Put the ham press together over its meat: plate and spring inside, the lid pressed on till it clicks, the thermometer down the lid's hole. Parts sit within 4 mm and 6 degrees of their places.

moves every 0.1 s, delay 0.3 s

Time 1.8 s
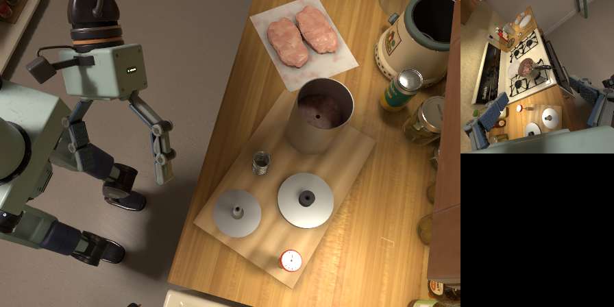C571 R459639294507564423412540525138e372572323

hold
R502501500500499500500
R506502500499496501500
R513504499498492502500
R520507499498488503489
R524510499498484503500
R526512499498482503476
R527513500497482503500
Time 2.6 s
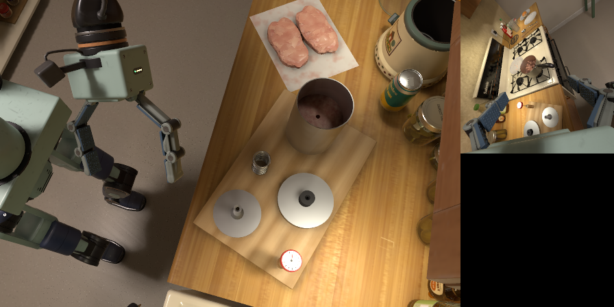C571 R463641293513562423409538516138e373572323

R527515500497482504480
R525517500497481504500
R523518500497481503479
R522519500497482503500
R521522500498482504480
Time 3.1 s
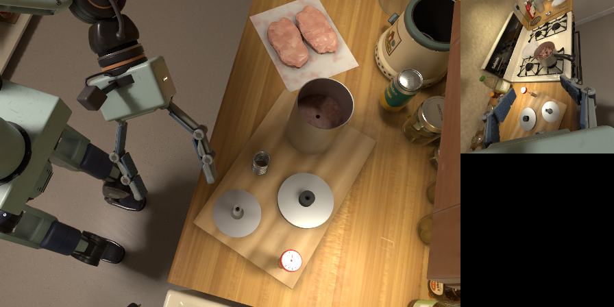C571 R478648293533560428406531483103e375572324

R519524500498481504500
R516524501497481503480
R513526501497482503500
R512527501497482504480
R510528501497481504500
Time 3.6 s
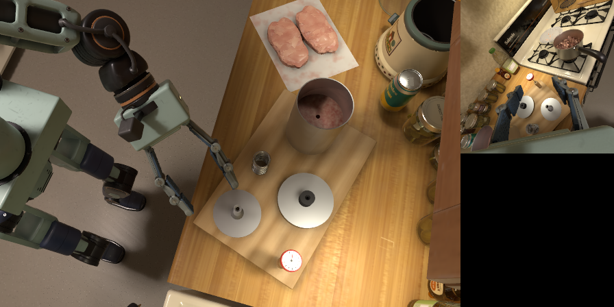C571 R489660293552560439416523451073e377572324

R507529502497481504483
R505529502498482503500
R503527502498483503500
R501527502497483504500
R500525502497484504500
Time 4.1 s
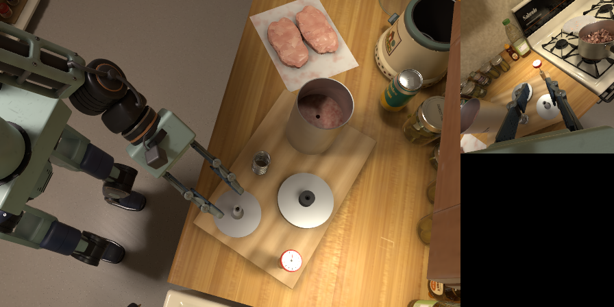C571 R495676293566561457437514424039e382573323

R500524502498485503500
R499517501498489502500e511502491
R499509501499493501500e505501490
R500505501499496501500e503501492
R499508502499496501500e504502488
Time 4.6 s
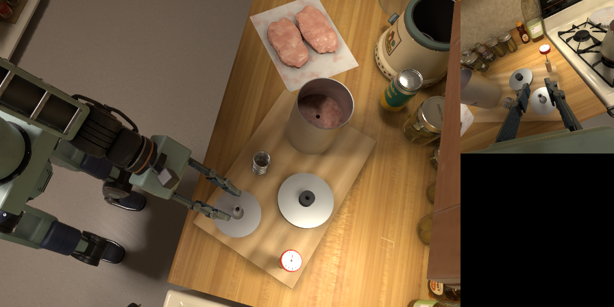C571 R494690294572565474461507408040e391574322

R499508501499496501500e503502483
R499506499500496501500e501502480
R499506500500495501500e501502479
R500506501499495501500e502503480
R499508501499495501500e502505476
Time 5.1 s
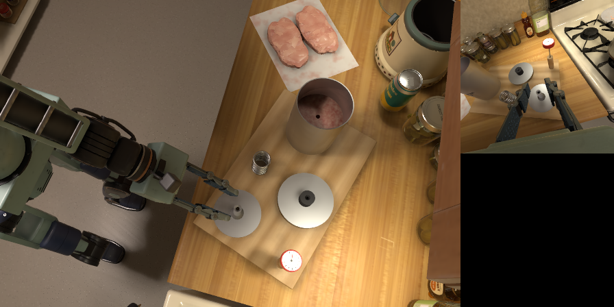C571 R494694294572566479468505405040e393575315

R498514500499492502500e502509461
R496519500498489503500e501515447
R496519500498488502500e499519446
R496518501499489502500e498520453
R497514501499491502500e498517465
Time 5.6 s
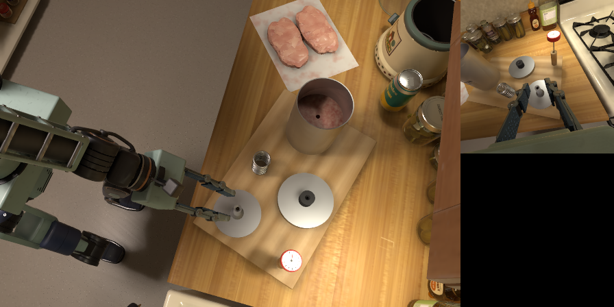C571 R493699295572568487480502402040e394578301

R499507500499495501500e498510480
hold
hold
R503506502e505507490
R507512503e512515481
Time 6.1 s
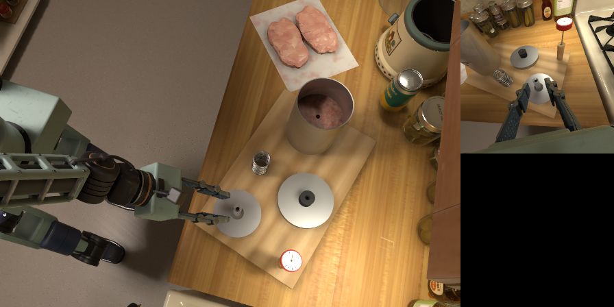C571 R492706295572569497496500400040e393586279

R514516502e518523475
R519519501e521528472
R516516500e517524478
R510510499e510516486
R504504500e504507493
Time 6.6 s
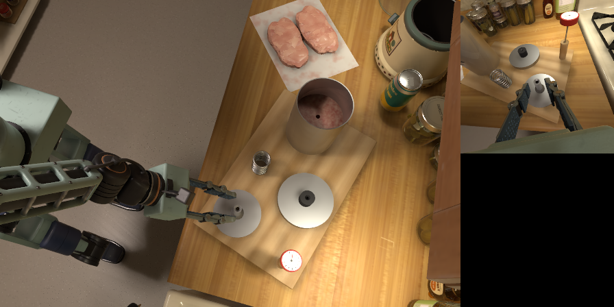C571 R496711296572570497496500400040e398592272

Re501502498
hold
R499500500500500500461
hold
hold
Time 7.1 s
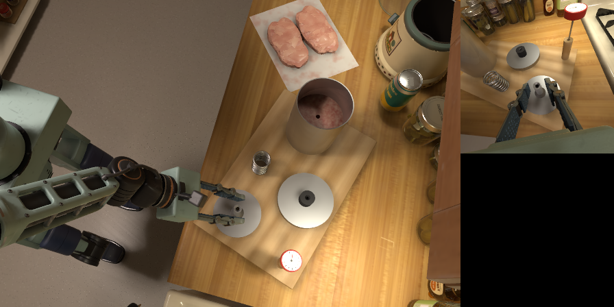C571 R500716296572570497496500400040e403600265

hold
hold
hold
hold
R500500500
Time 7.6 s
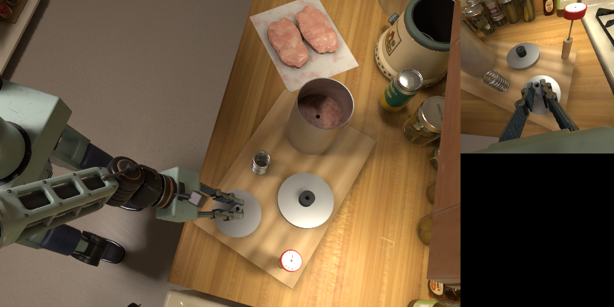C571 R500716296572570497496500400017e403600265

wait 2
R500493500e495497501
R500485500500499500500e489492503
R502473503e484479517
R506462506500499500500
R510456512500498500500
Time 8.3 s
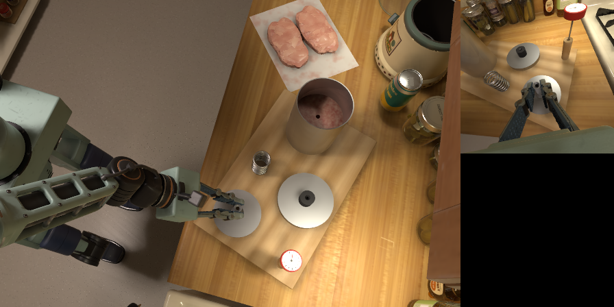C571 R500715296572570497496500400016e402600265

R514454517
R518457521499498500500
R520461523499498499500
R516472519500499499500
R510484511500499499500
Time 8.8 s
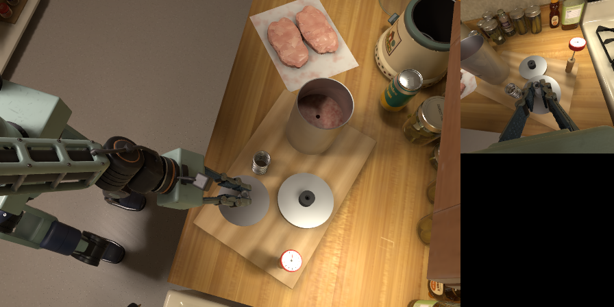C571 R504694301571570499498501400016e394584285

R508490508
R507492507
R507491508500500500500
R507490508
R507490508500499500500e502497523
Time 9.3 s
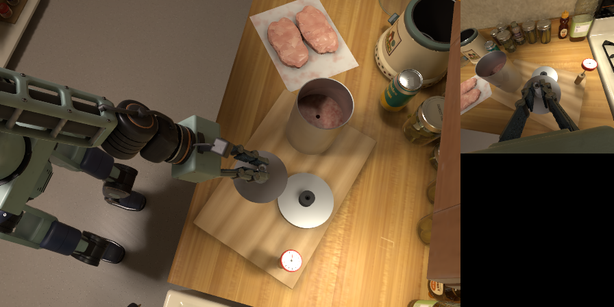C571 R511681309572569501501500400016e393576306

R508489509e502498522
R509489511e502500518
R511488512500500499500e503500515
R511488513e503500513
R511489513e504501512
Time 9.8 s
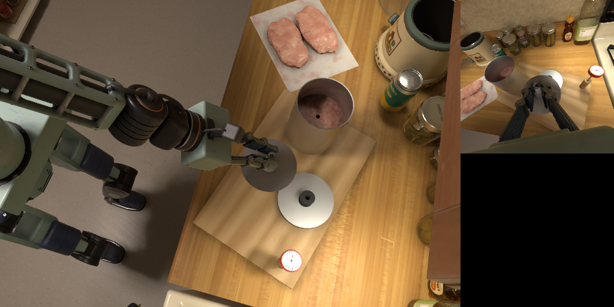C571 R516676314572570502503500400016e395575318

R515487517500499500500e506502513
R523483526500498500500e511504518
R529482534500498500500e516507526
R532485538501498499500e519510532
R532490539501498499500e522513535
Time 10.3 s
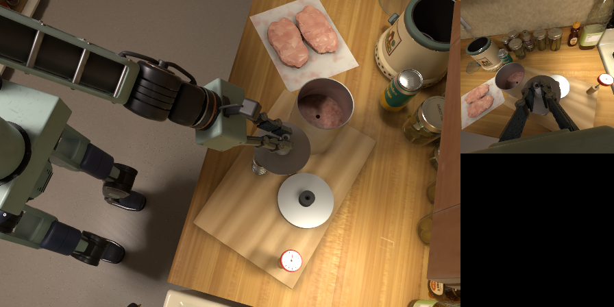C571 R522670321572570502503500400016e397575325

R532497538500498499500e524516534
R529505534500498499500
R520515523
R510517511500499499500
R503510503
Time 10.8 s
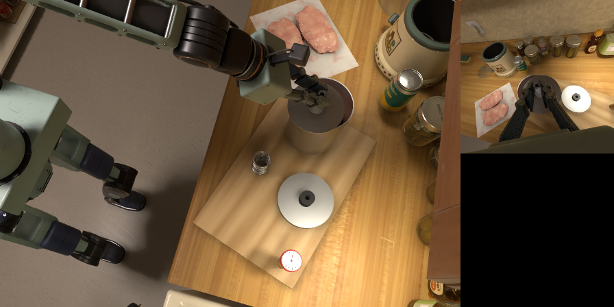C571 R540664340571570505507500400016e408582342

R500504500
hold
hold
hold
R499503498
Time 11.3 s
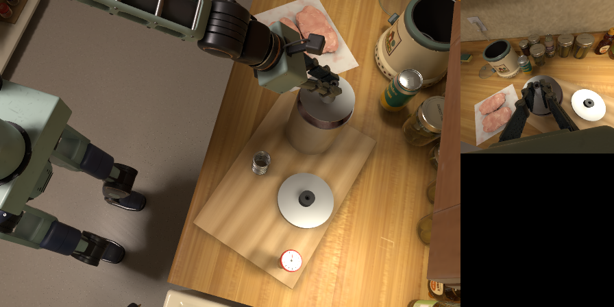C571 R546670347572569506509500400016e415586346

R500508497
R500516498
R500522500
R500525500
R500525500
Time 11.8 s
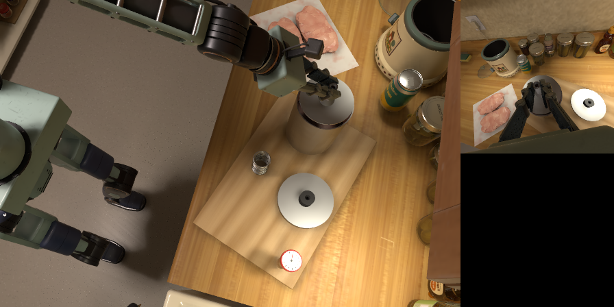C571 R546673346572569506509500400016e415586345

R499524500
R499523499
R500519500
R500514500
R500508500
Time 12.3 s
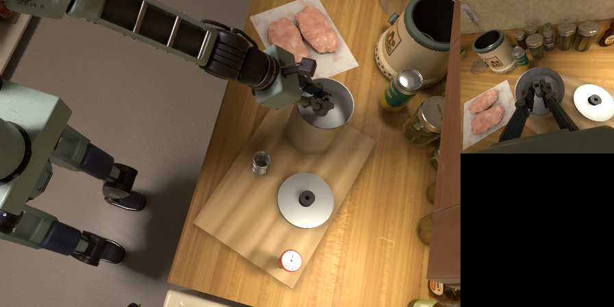C571 R546687346572569506509500400016e421589341

R499504500
hold
R500500500
hold
hold
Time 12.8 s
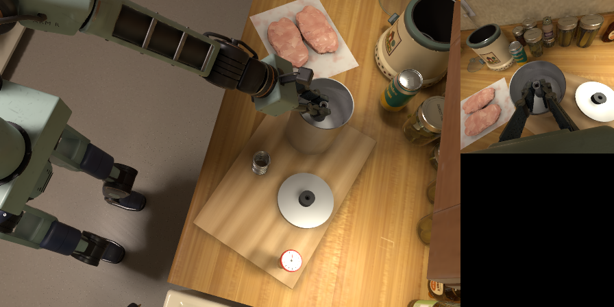C571 R546692346572569506509500400016e425590337

R500500500500500500512
hold
hold
hold
hold
hold
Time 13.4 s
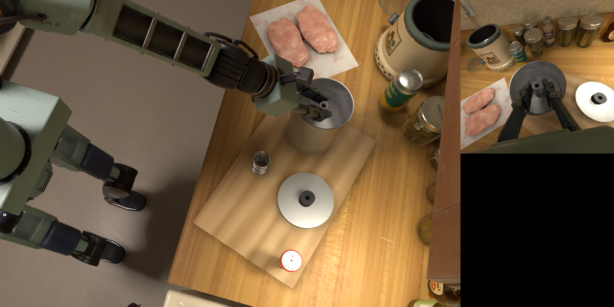C571 R546692346572569506509500400028e425590337

R497494499
R493486499
R486474498
R478466495500500500513
R467471488500501500500
R461484482500502500522
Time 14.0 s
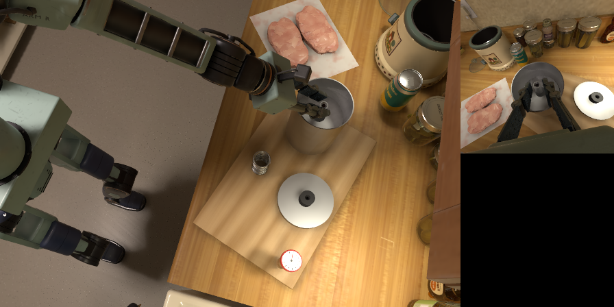C571 R544688346572569506509500400028e423589338

R467498483
R477507485500501500500
R482512487
R482511487499501500511
R481513487
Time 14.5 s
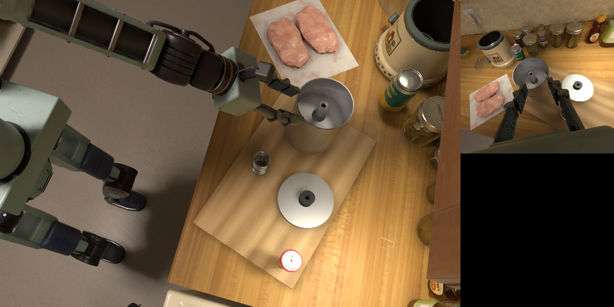C571 R527678339572569505507500400052e405579334

R482516488
R483518487
R482519488500501500500
R479526485e505504473
R476535481500501500500e512509461
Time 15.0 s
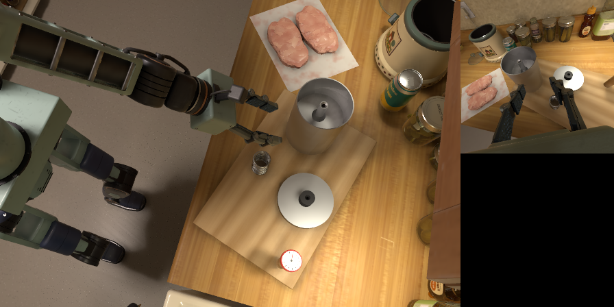C571 R517686332573569504506500400063e402577321

R481534481e516513459
R489528488e517516463
R495519494500501500500e513513474
R499509497e507507487
hold
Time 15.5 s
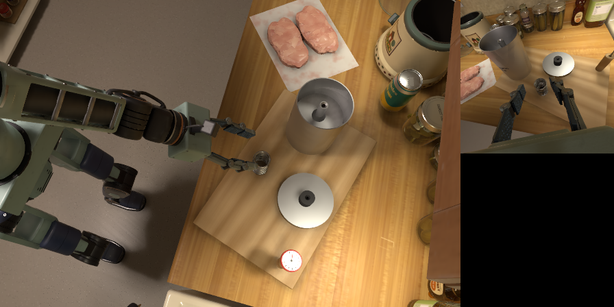C571 R506701324573568503504500400063e406581304

hold
R504505501
R509511501
R516517501
R519519501
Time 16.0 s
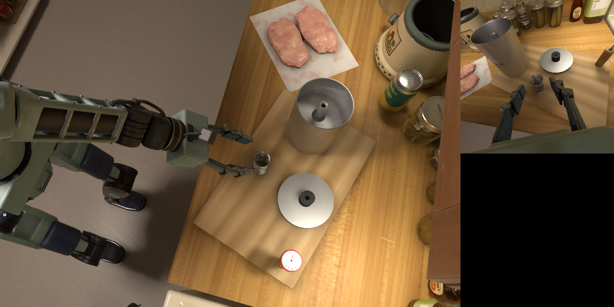C571 R505705323573568502503500400063e410585297

R516515501
R510509500
R504504500
hold
hold
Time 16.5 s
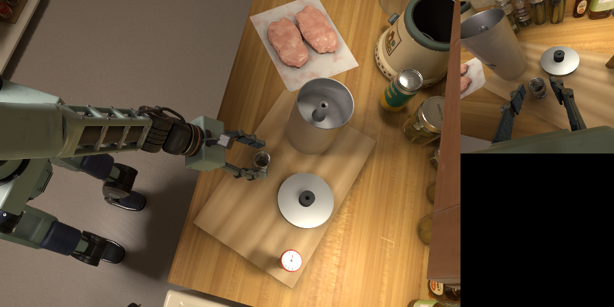C571 R513713324573568502503500400063e421593293

R500500500500500500460
R500500500500500500460
R500500500500500500460
R500500500500500500460
R500500500500500500460
R500500500500500500490
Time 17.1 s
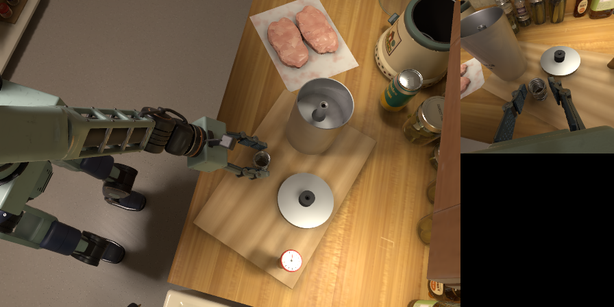C571 R514714324573568502503500400051e423594292

R500500500500500500490
R500500500500500500490
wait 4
R500493500
R500483500
R501468501500499500500
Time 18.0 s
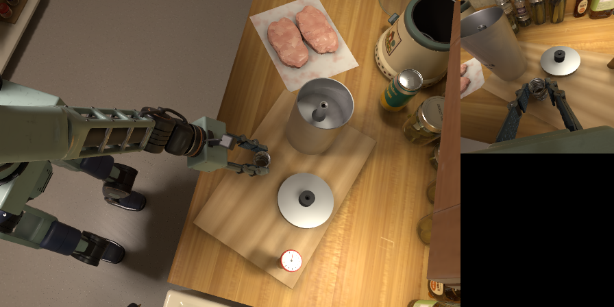C571 R514714324573568502503500400041e423594292

R503456503
R506449505500498500500
R508450507
R507464505
R506479505
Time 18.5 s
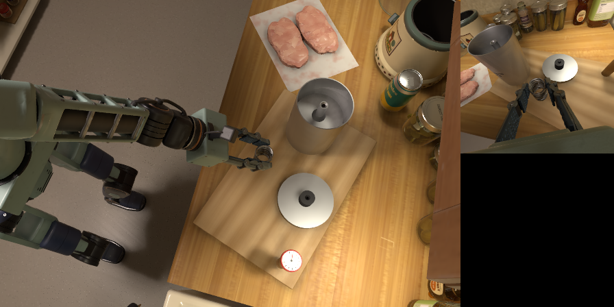C571 R515701324573568503504500400041e413585299

R506486504
R505487503500499500500
R504488503
R505487503
R504487504
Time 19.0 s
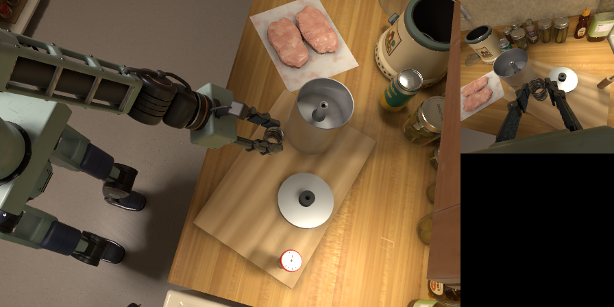C571 R518684327573568504506500400041e402578313

R504487505e495498523
R506488504e497499524
R507489504500500500500e498500522
R507489504e499501516
R506489505500500499500e499501512
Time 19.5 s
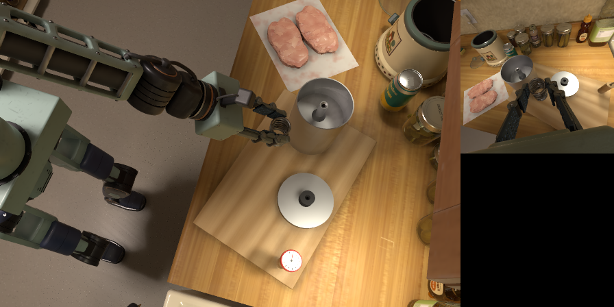C571 R521677329573568505507500400041e399576322

R507489504
R506490505
R506490504500499500500
R507489505
R518484512
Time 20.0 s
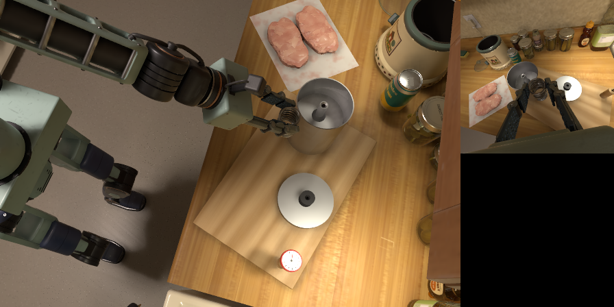C571 R525671331573568505507500400041e398576331

R530478522500499500500
R537487528
R538500529500499499500
R528514521
R515522511500499499500
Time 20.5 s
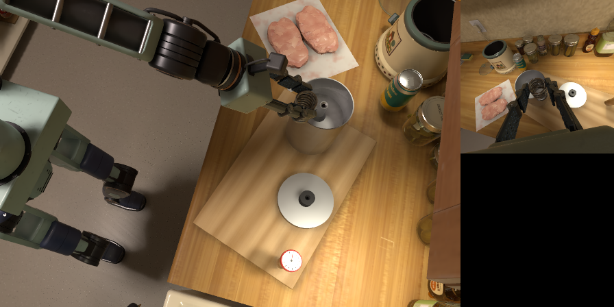C571 R533663337572569507509500400041e402579339

R505518504
R501509500
hold
R499501500
hold
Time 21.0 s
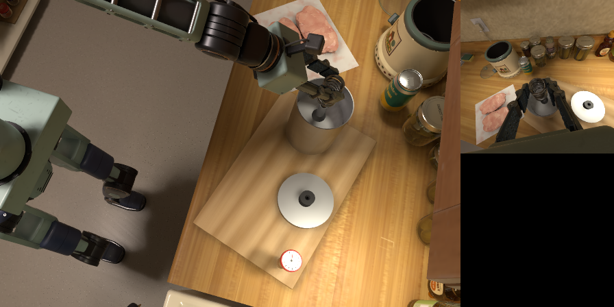C571 R546669347573568507510500401041e414586346

hold
R501505498
R501511498
R501520499
R500527499
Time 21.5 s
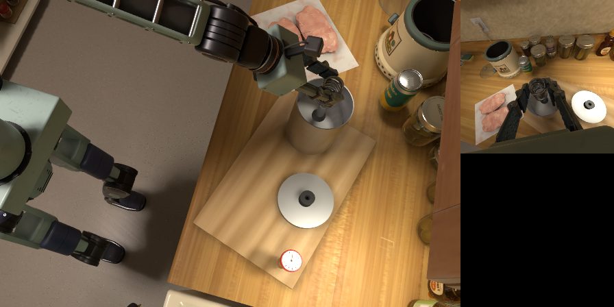C571 R546670347573568508510500401041e414586346

R500530500
R500528500
R500522500
R500515500
R499509500
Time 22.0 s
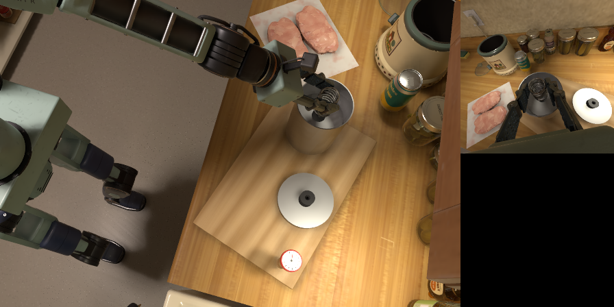C571 R546682346573568507510500401041e420588341

R499504500
hold
R500500500
hold
hold
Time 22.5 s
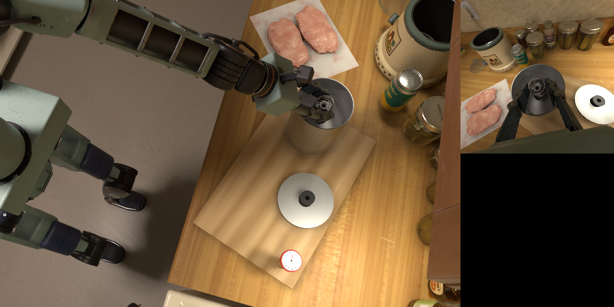C571 R546690346573568508510500401041e424589335

R500500500500500500512
hold
hold
hold
hold
hold
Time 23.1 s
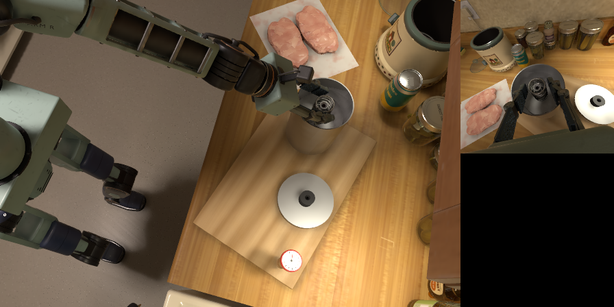C571 R546690346573568508511500401053e424589335

R498494500
R494487499
R487477496
R481471490500501500500
R475477477500503499500
R472489467500504499500
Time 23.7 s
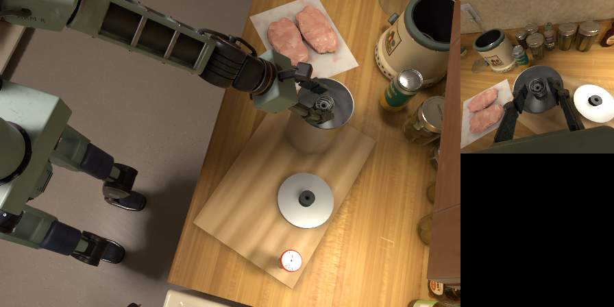C571 R544686346573568508511500401053e422588337

R478500467
R486506475500502500500
R489510478500502500500
R489509479500502500503
R490512475500502499503
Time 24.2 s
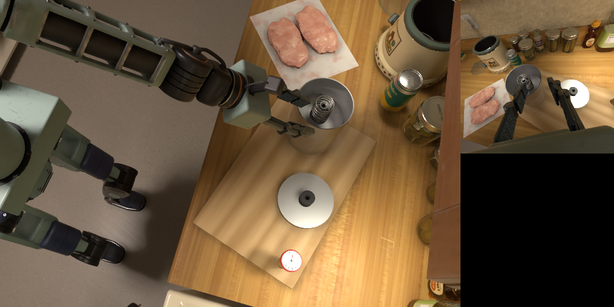C571 R532678332574567505506500400053e408580329

R490517474500502499500e503504467
R491522469500502499500e504506466
R493528470500502499500e510513460
R497536467500503499500e516522449
R504540470500503499500e522530448
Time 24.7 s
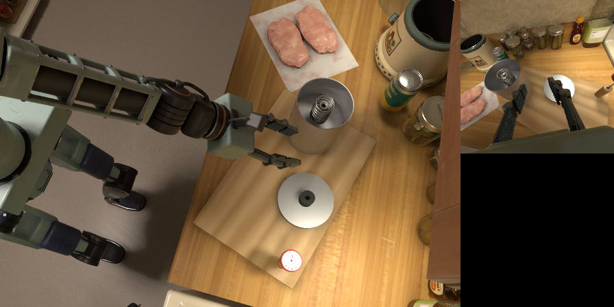C571 R526685319575566501502500400056e407580311

R509542475500504499500e527534456
R512536485500503499500e526530472
R513527494500502499500e522523485
R508516498e514514494
R503506499e505505498
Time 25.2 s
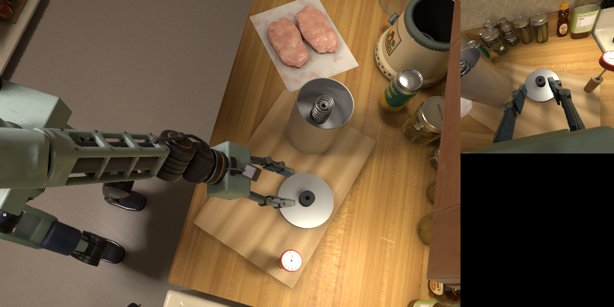C571 R527705304576565497496500400056e417593287

Re501501500
R500500500
hold
hold
R505504501
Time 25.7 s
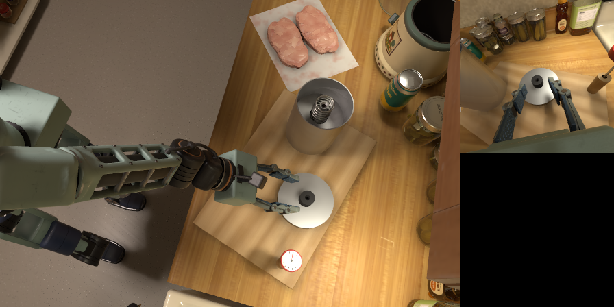C571 R530711303577564496494500400056e423600282

R510509501
R517514500
R520516499
R516513499
R510508499
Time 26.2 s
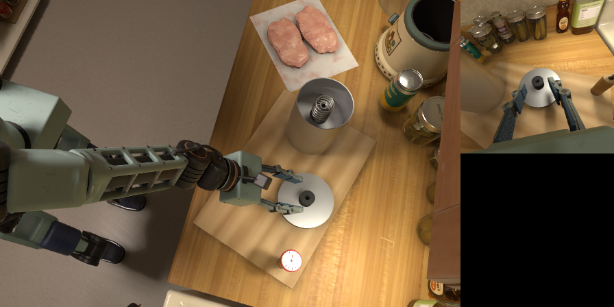C571 R533714303577564496495500400056e426602282

R504503500
R501501500
hold
R500500499500501500460
R500500500500501500460
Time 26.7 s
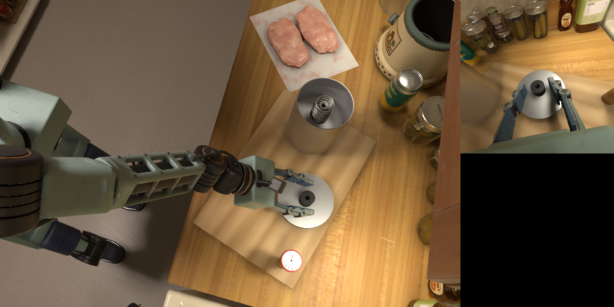C571 R539719303577564496495500400056e432608281

R500500500500500500460
R500500500500499500460
R500500500500500500466
hold
hold
hold
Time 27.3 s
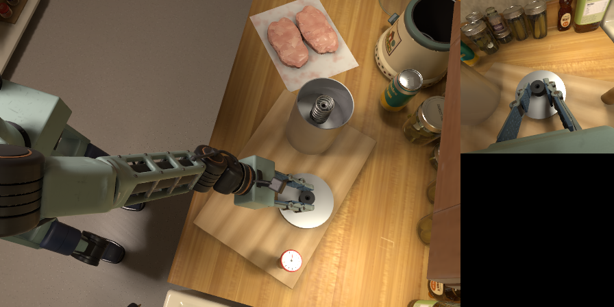C571 R539719303577564496494500400034e432608282

R500494500
R500485500500499500500
R500472501
R499462502500498500500
R499455503
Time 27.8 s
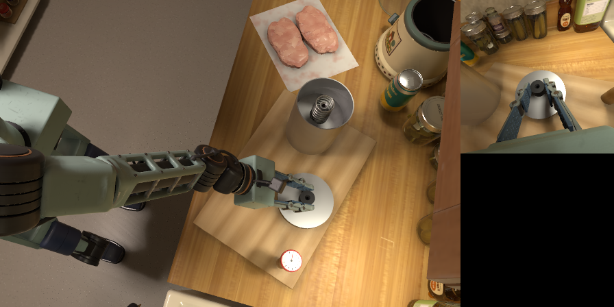C571 R539718303577564495494500400033e432608282

R500451504500498500500
R501450507500498500500
R501450509500498500500
R501452512500498500500
R502453515500498500500
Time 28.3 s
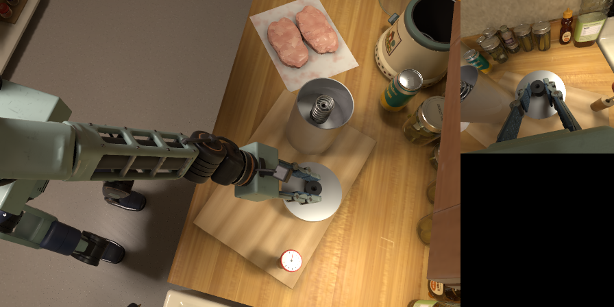C571 R539698304577564498497500400033e422593292

R503456519500498499500
R503460522500498499500
R504466527
R505471536500499500500
R506484545500498500500
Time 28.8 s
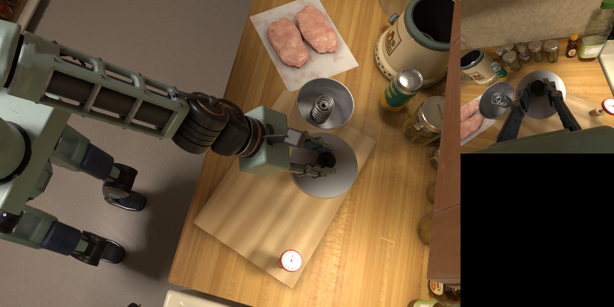C571 R540672311577564502502501400033e411581317

R506499547499498500500
R507513546500498499500
R506524542500498499500
R503527531500498500500
R502525520500498500500
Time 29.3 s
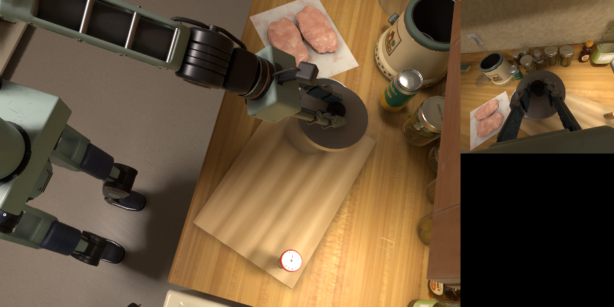C571 R543660332576565504505500400033e409580334

R501518509
R500510502
hold
hold
hold
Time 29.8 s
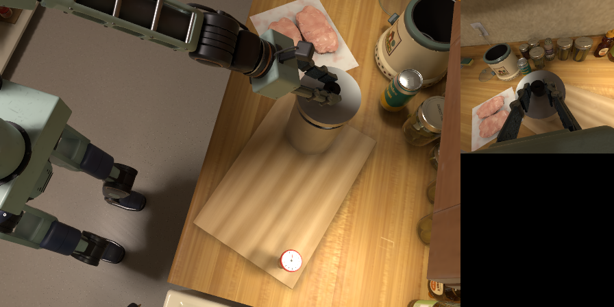C571 R546673346576564506508500400033e415584340

R500500500
R501504499
R501508498
R501511499
R500512500
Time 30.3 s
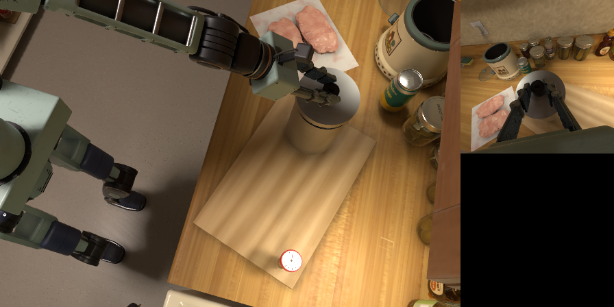C571 R546674346576564506508500400033e415584339

R500512500
R500511499
R499509500
R500510500
R500512500
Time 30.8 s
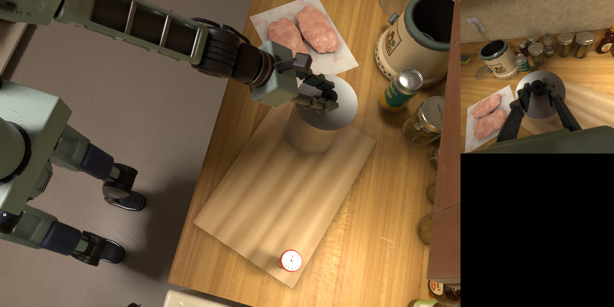C571 R546680346576564506508500400033e419586336

R500515500
R500516500
R500517500500499503500
hold
hold
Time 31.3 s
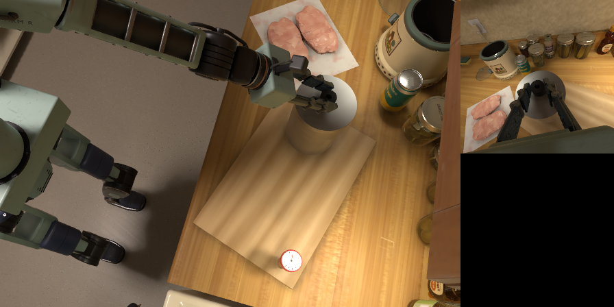C571 R546681346578562506508500400033e420586333

hold
R500518500
R500521500
R500522500
R500523500
hold
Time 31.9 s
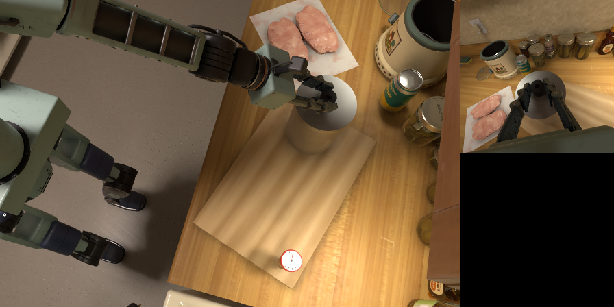C571 R546681346578562507509500400033e421586332

hold
hold
R500513499
R500508499
R500503499
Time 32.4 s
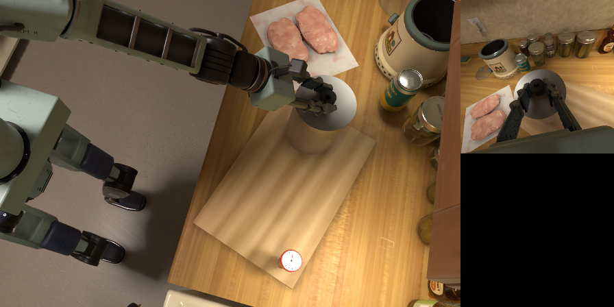C571 R546683346578562507509500400033e422587331

R499499500
hold
R499498499
hold
hold
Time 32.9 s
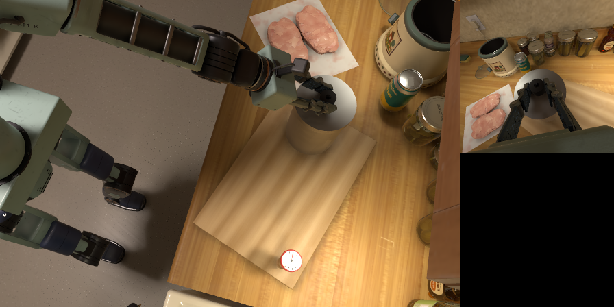C571 R546683346577564507509500400033e421587333

R499499499500500500515
hold
R499499500
hold
hold
hold
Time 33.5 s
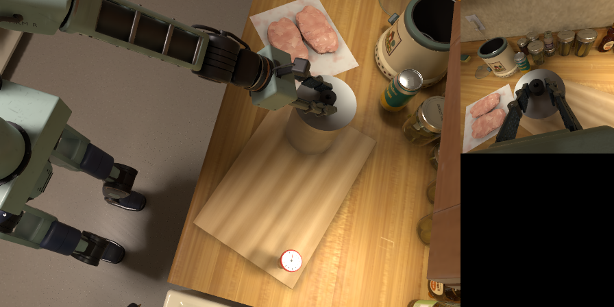C571 R546682346576564507509500400046e420586333

R497491500
R493481497500501500500
R486476488500503500500
R480477476500504500504
R477484463500505501500
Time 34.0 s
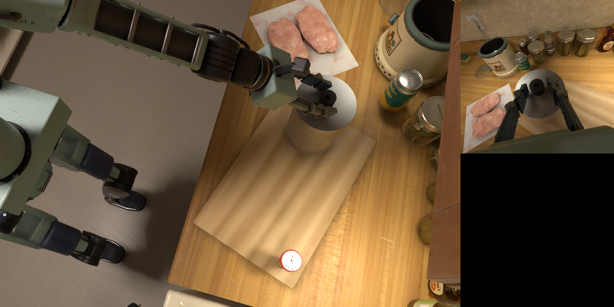C571 R546681346576564507509500400048e419586334

R478493454500505501507
R480501450500506501500
R481504449500506500503
R483506455500505500500
R486507458499505501500
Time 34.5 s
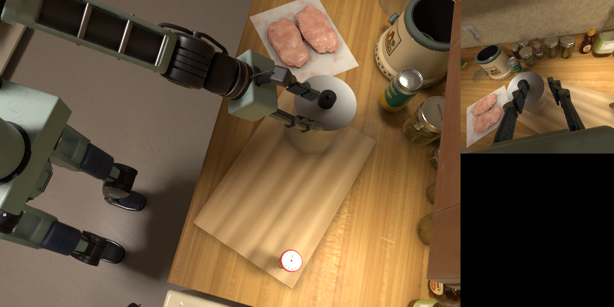C571 R535671331577564501502500400056e406579331

R487509459499504501504
R487510460500504500500
R486511453500505500500
R486513451500505500500
R486514452500506500500e495506466
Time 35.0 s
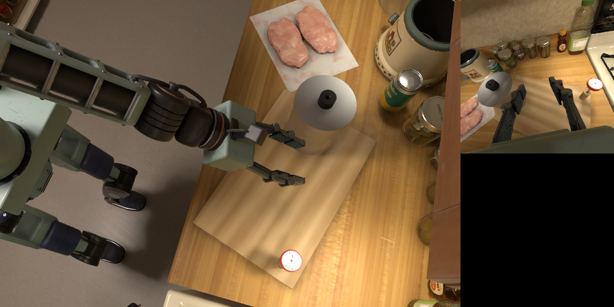C571 R526674308576565494492500400063e401577317

R487516450500506501500e495508463
R488517451500505501500
R493516460500505500500
R496514472500504500500e500511475
R499509485
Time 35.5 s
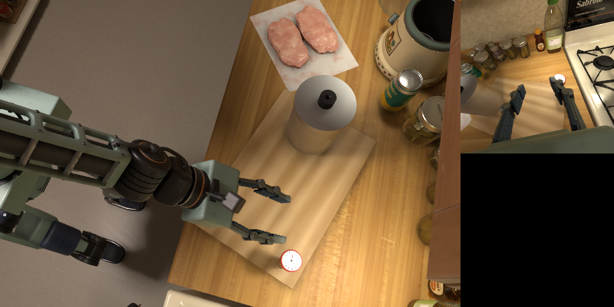C571 R518681282575565487482500402063e398579298

R500505494
hold
hold
hold
R505504500
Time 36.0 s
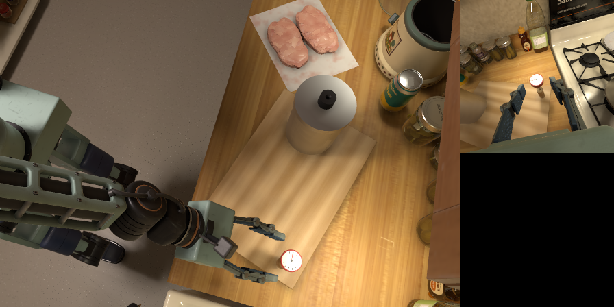C571 R516687269574565483477500403063e397584286

R511508500
R518514498
R520517496
R516514496
R510508498
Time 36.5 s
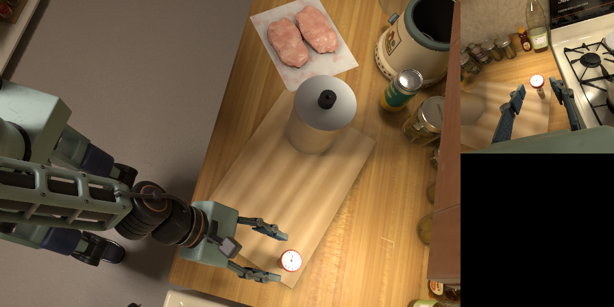C571 R518689269574565483477500403063e400585285

R504504500
hold
hold
R500500500500500500460
R500500500500500500460
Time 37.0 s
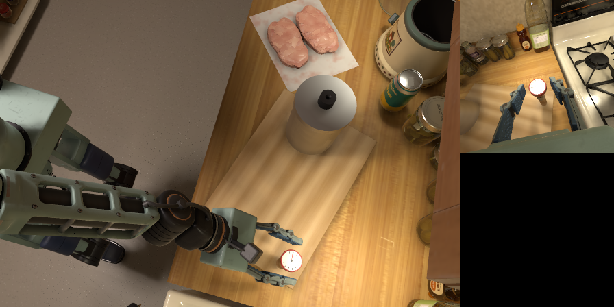C571 R525695267574565483477500403063e407591280

R500500500500500500460
R500500500500500500460
R500500500500500500460
hold
hold
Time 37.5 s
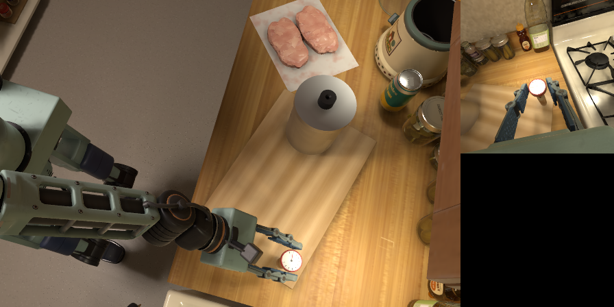C571 R525695267574565483477500403041e407591280

hold
R500493500
R500485500
R500475500
R500467500
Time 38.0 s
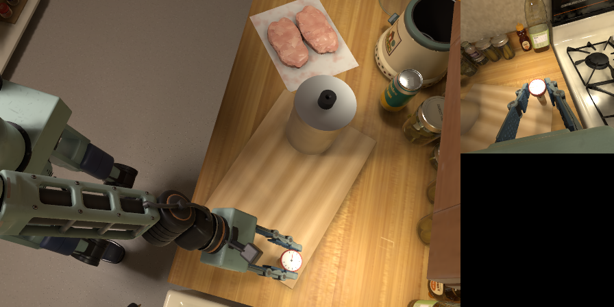C571 R525695267574565483477500403040e407591280

R499461500
R500459502
R502457509500498500500
R504455516500497499500
R505459524499497499500
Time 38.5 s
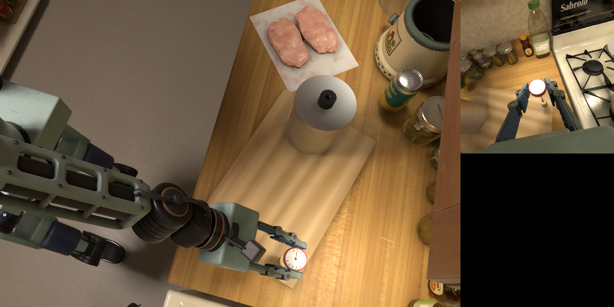C571 R525681267574565483477500403040e404583295

R508464532499496500500
R511470538499496500500
R512472542500496500500
R511477545500496500500e497498521
R511480546500496499500e499499523
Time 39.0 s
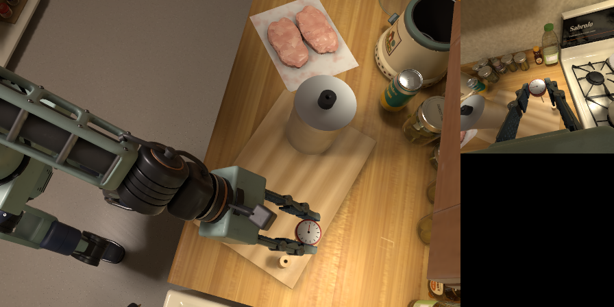C571 R528658277575565487483500401040e400577315

R513482550500496499500e501501523
R513485548500496500500e503502523
R513488549500495500500e505503525
R512489550500495499500e505505527
R512491551500496499500e506507530
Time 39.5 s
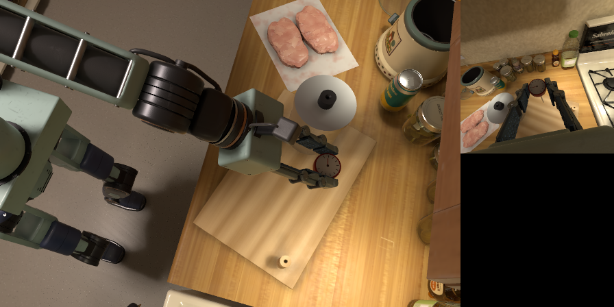C571 R534645302576564492490499400040e398576327

R512494550500496499500e508509533
R513498550499496499500e509512535
R512502549499496500500e509513532
R510507538500496500500e508510521
R507511526e506506511
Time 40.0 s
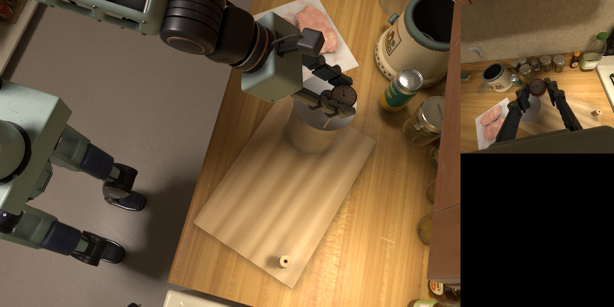C571 R542640329577564498498499400040e402579343

R503509512500498499500
R501505504
R500502500
hold
hold
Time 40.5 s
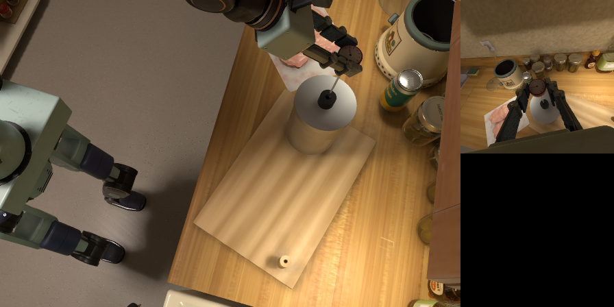C571 R547643347577564501504497400040e406584353

hold
R499502499
R499505498
R500507499
R500510500
R500514500
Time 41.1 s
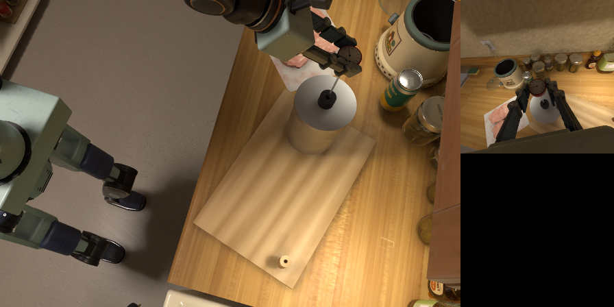C571 R547644347577564502504497400040e406584353

R500518499
R500522499
R500524500
R500526500
R500526500
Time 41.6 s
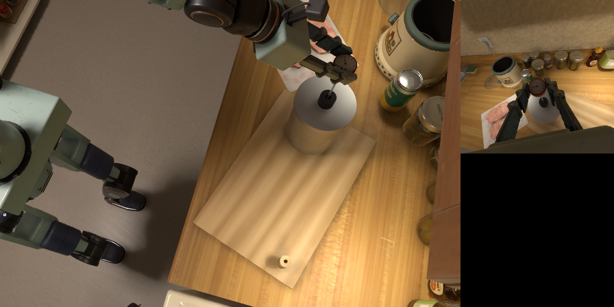C571 R547651346577564502504498400040e407584353

R500525500
R500525500
R500525500
R499525500
R500519500
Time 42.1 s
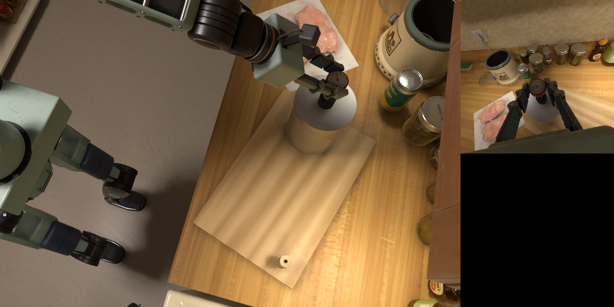C571 R547665346577564502504498400040e411586350

R500514500
R500509500500500501500
R500504500
R500501500
hold
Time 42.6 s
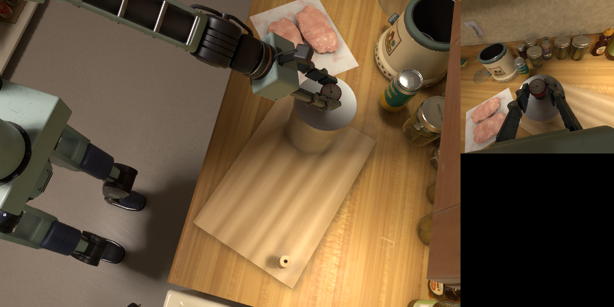C571 R547677346577564502504498400040e417587345

hold
R500500500500500500519
hold
hold
hold
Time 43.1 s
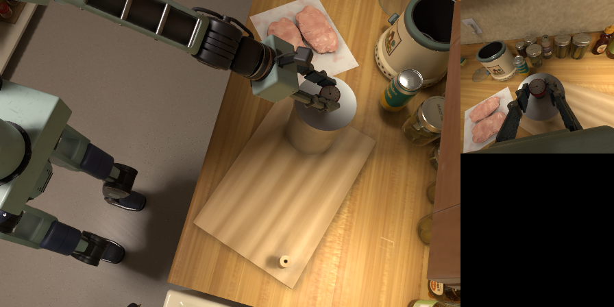C571 R547678346577564502504498400040e417587345

hold
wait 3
R496496500500500500520
R492491500
R486483500
R480476499
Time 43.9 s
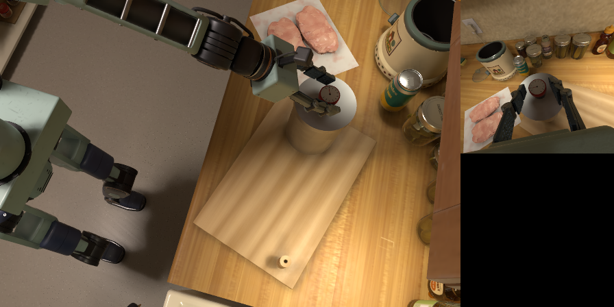C571 R547678346577564502504498400059e417587345

R475471499
R474470499
R478475499
R484481499
R492490499
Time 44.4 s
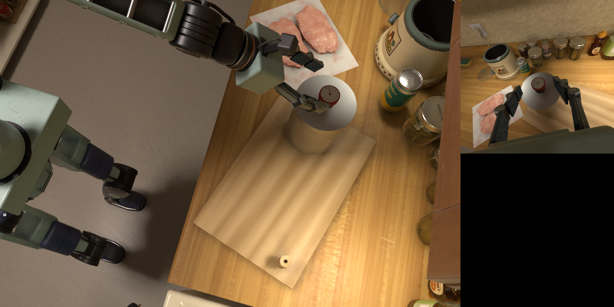C571 R538667346577564502504498400079e405582348

R497496500
R500499500
hold
R500500500
hold
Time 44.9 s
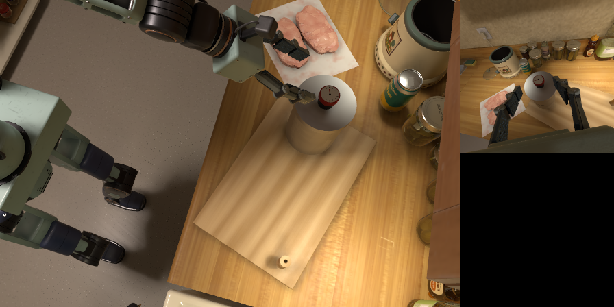C571 R530658346577564502504497400079e395579349

hold
hold
hold
hold
hold
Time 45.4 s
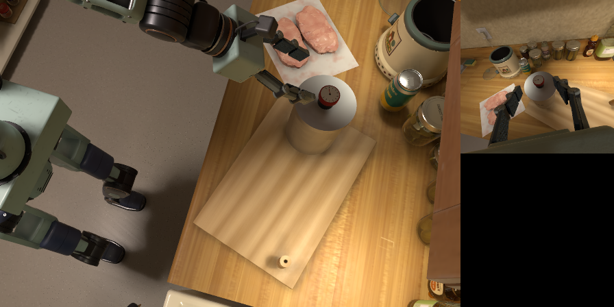C571 R530658346577564501504497400079e395579349

hold
hold
hold
hold
hold
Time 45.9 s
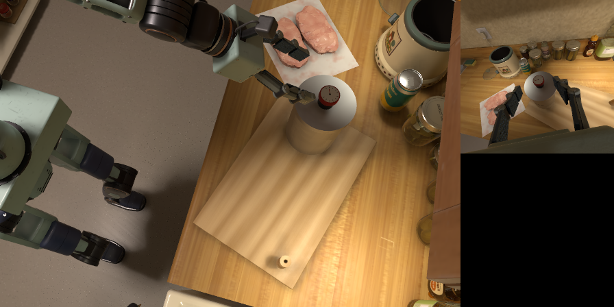C571 R530658346577564501504497400079e395579349

done
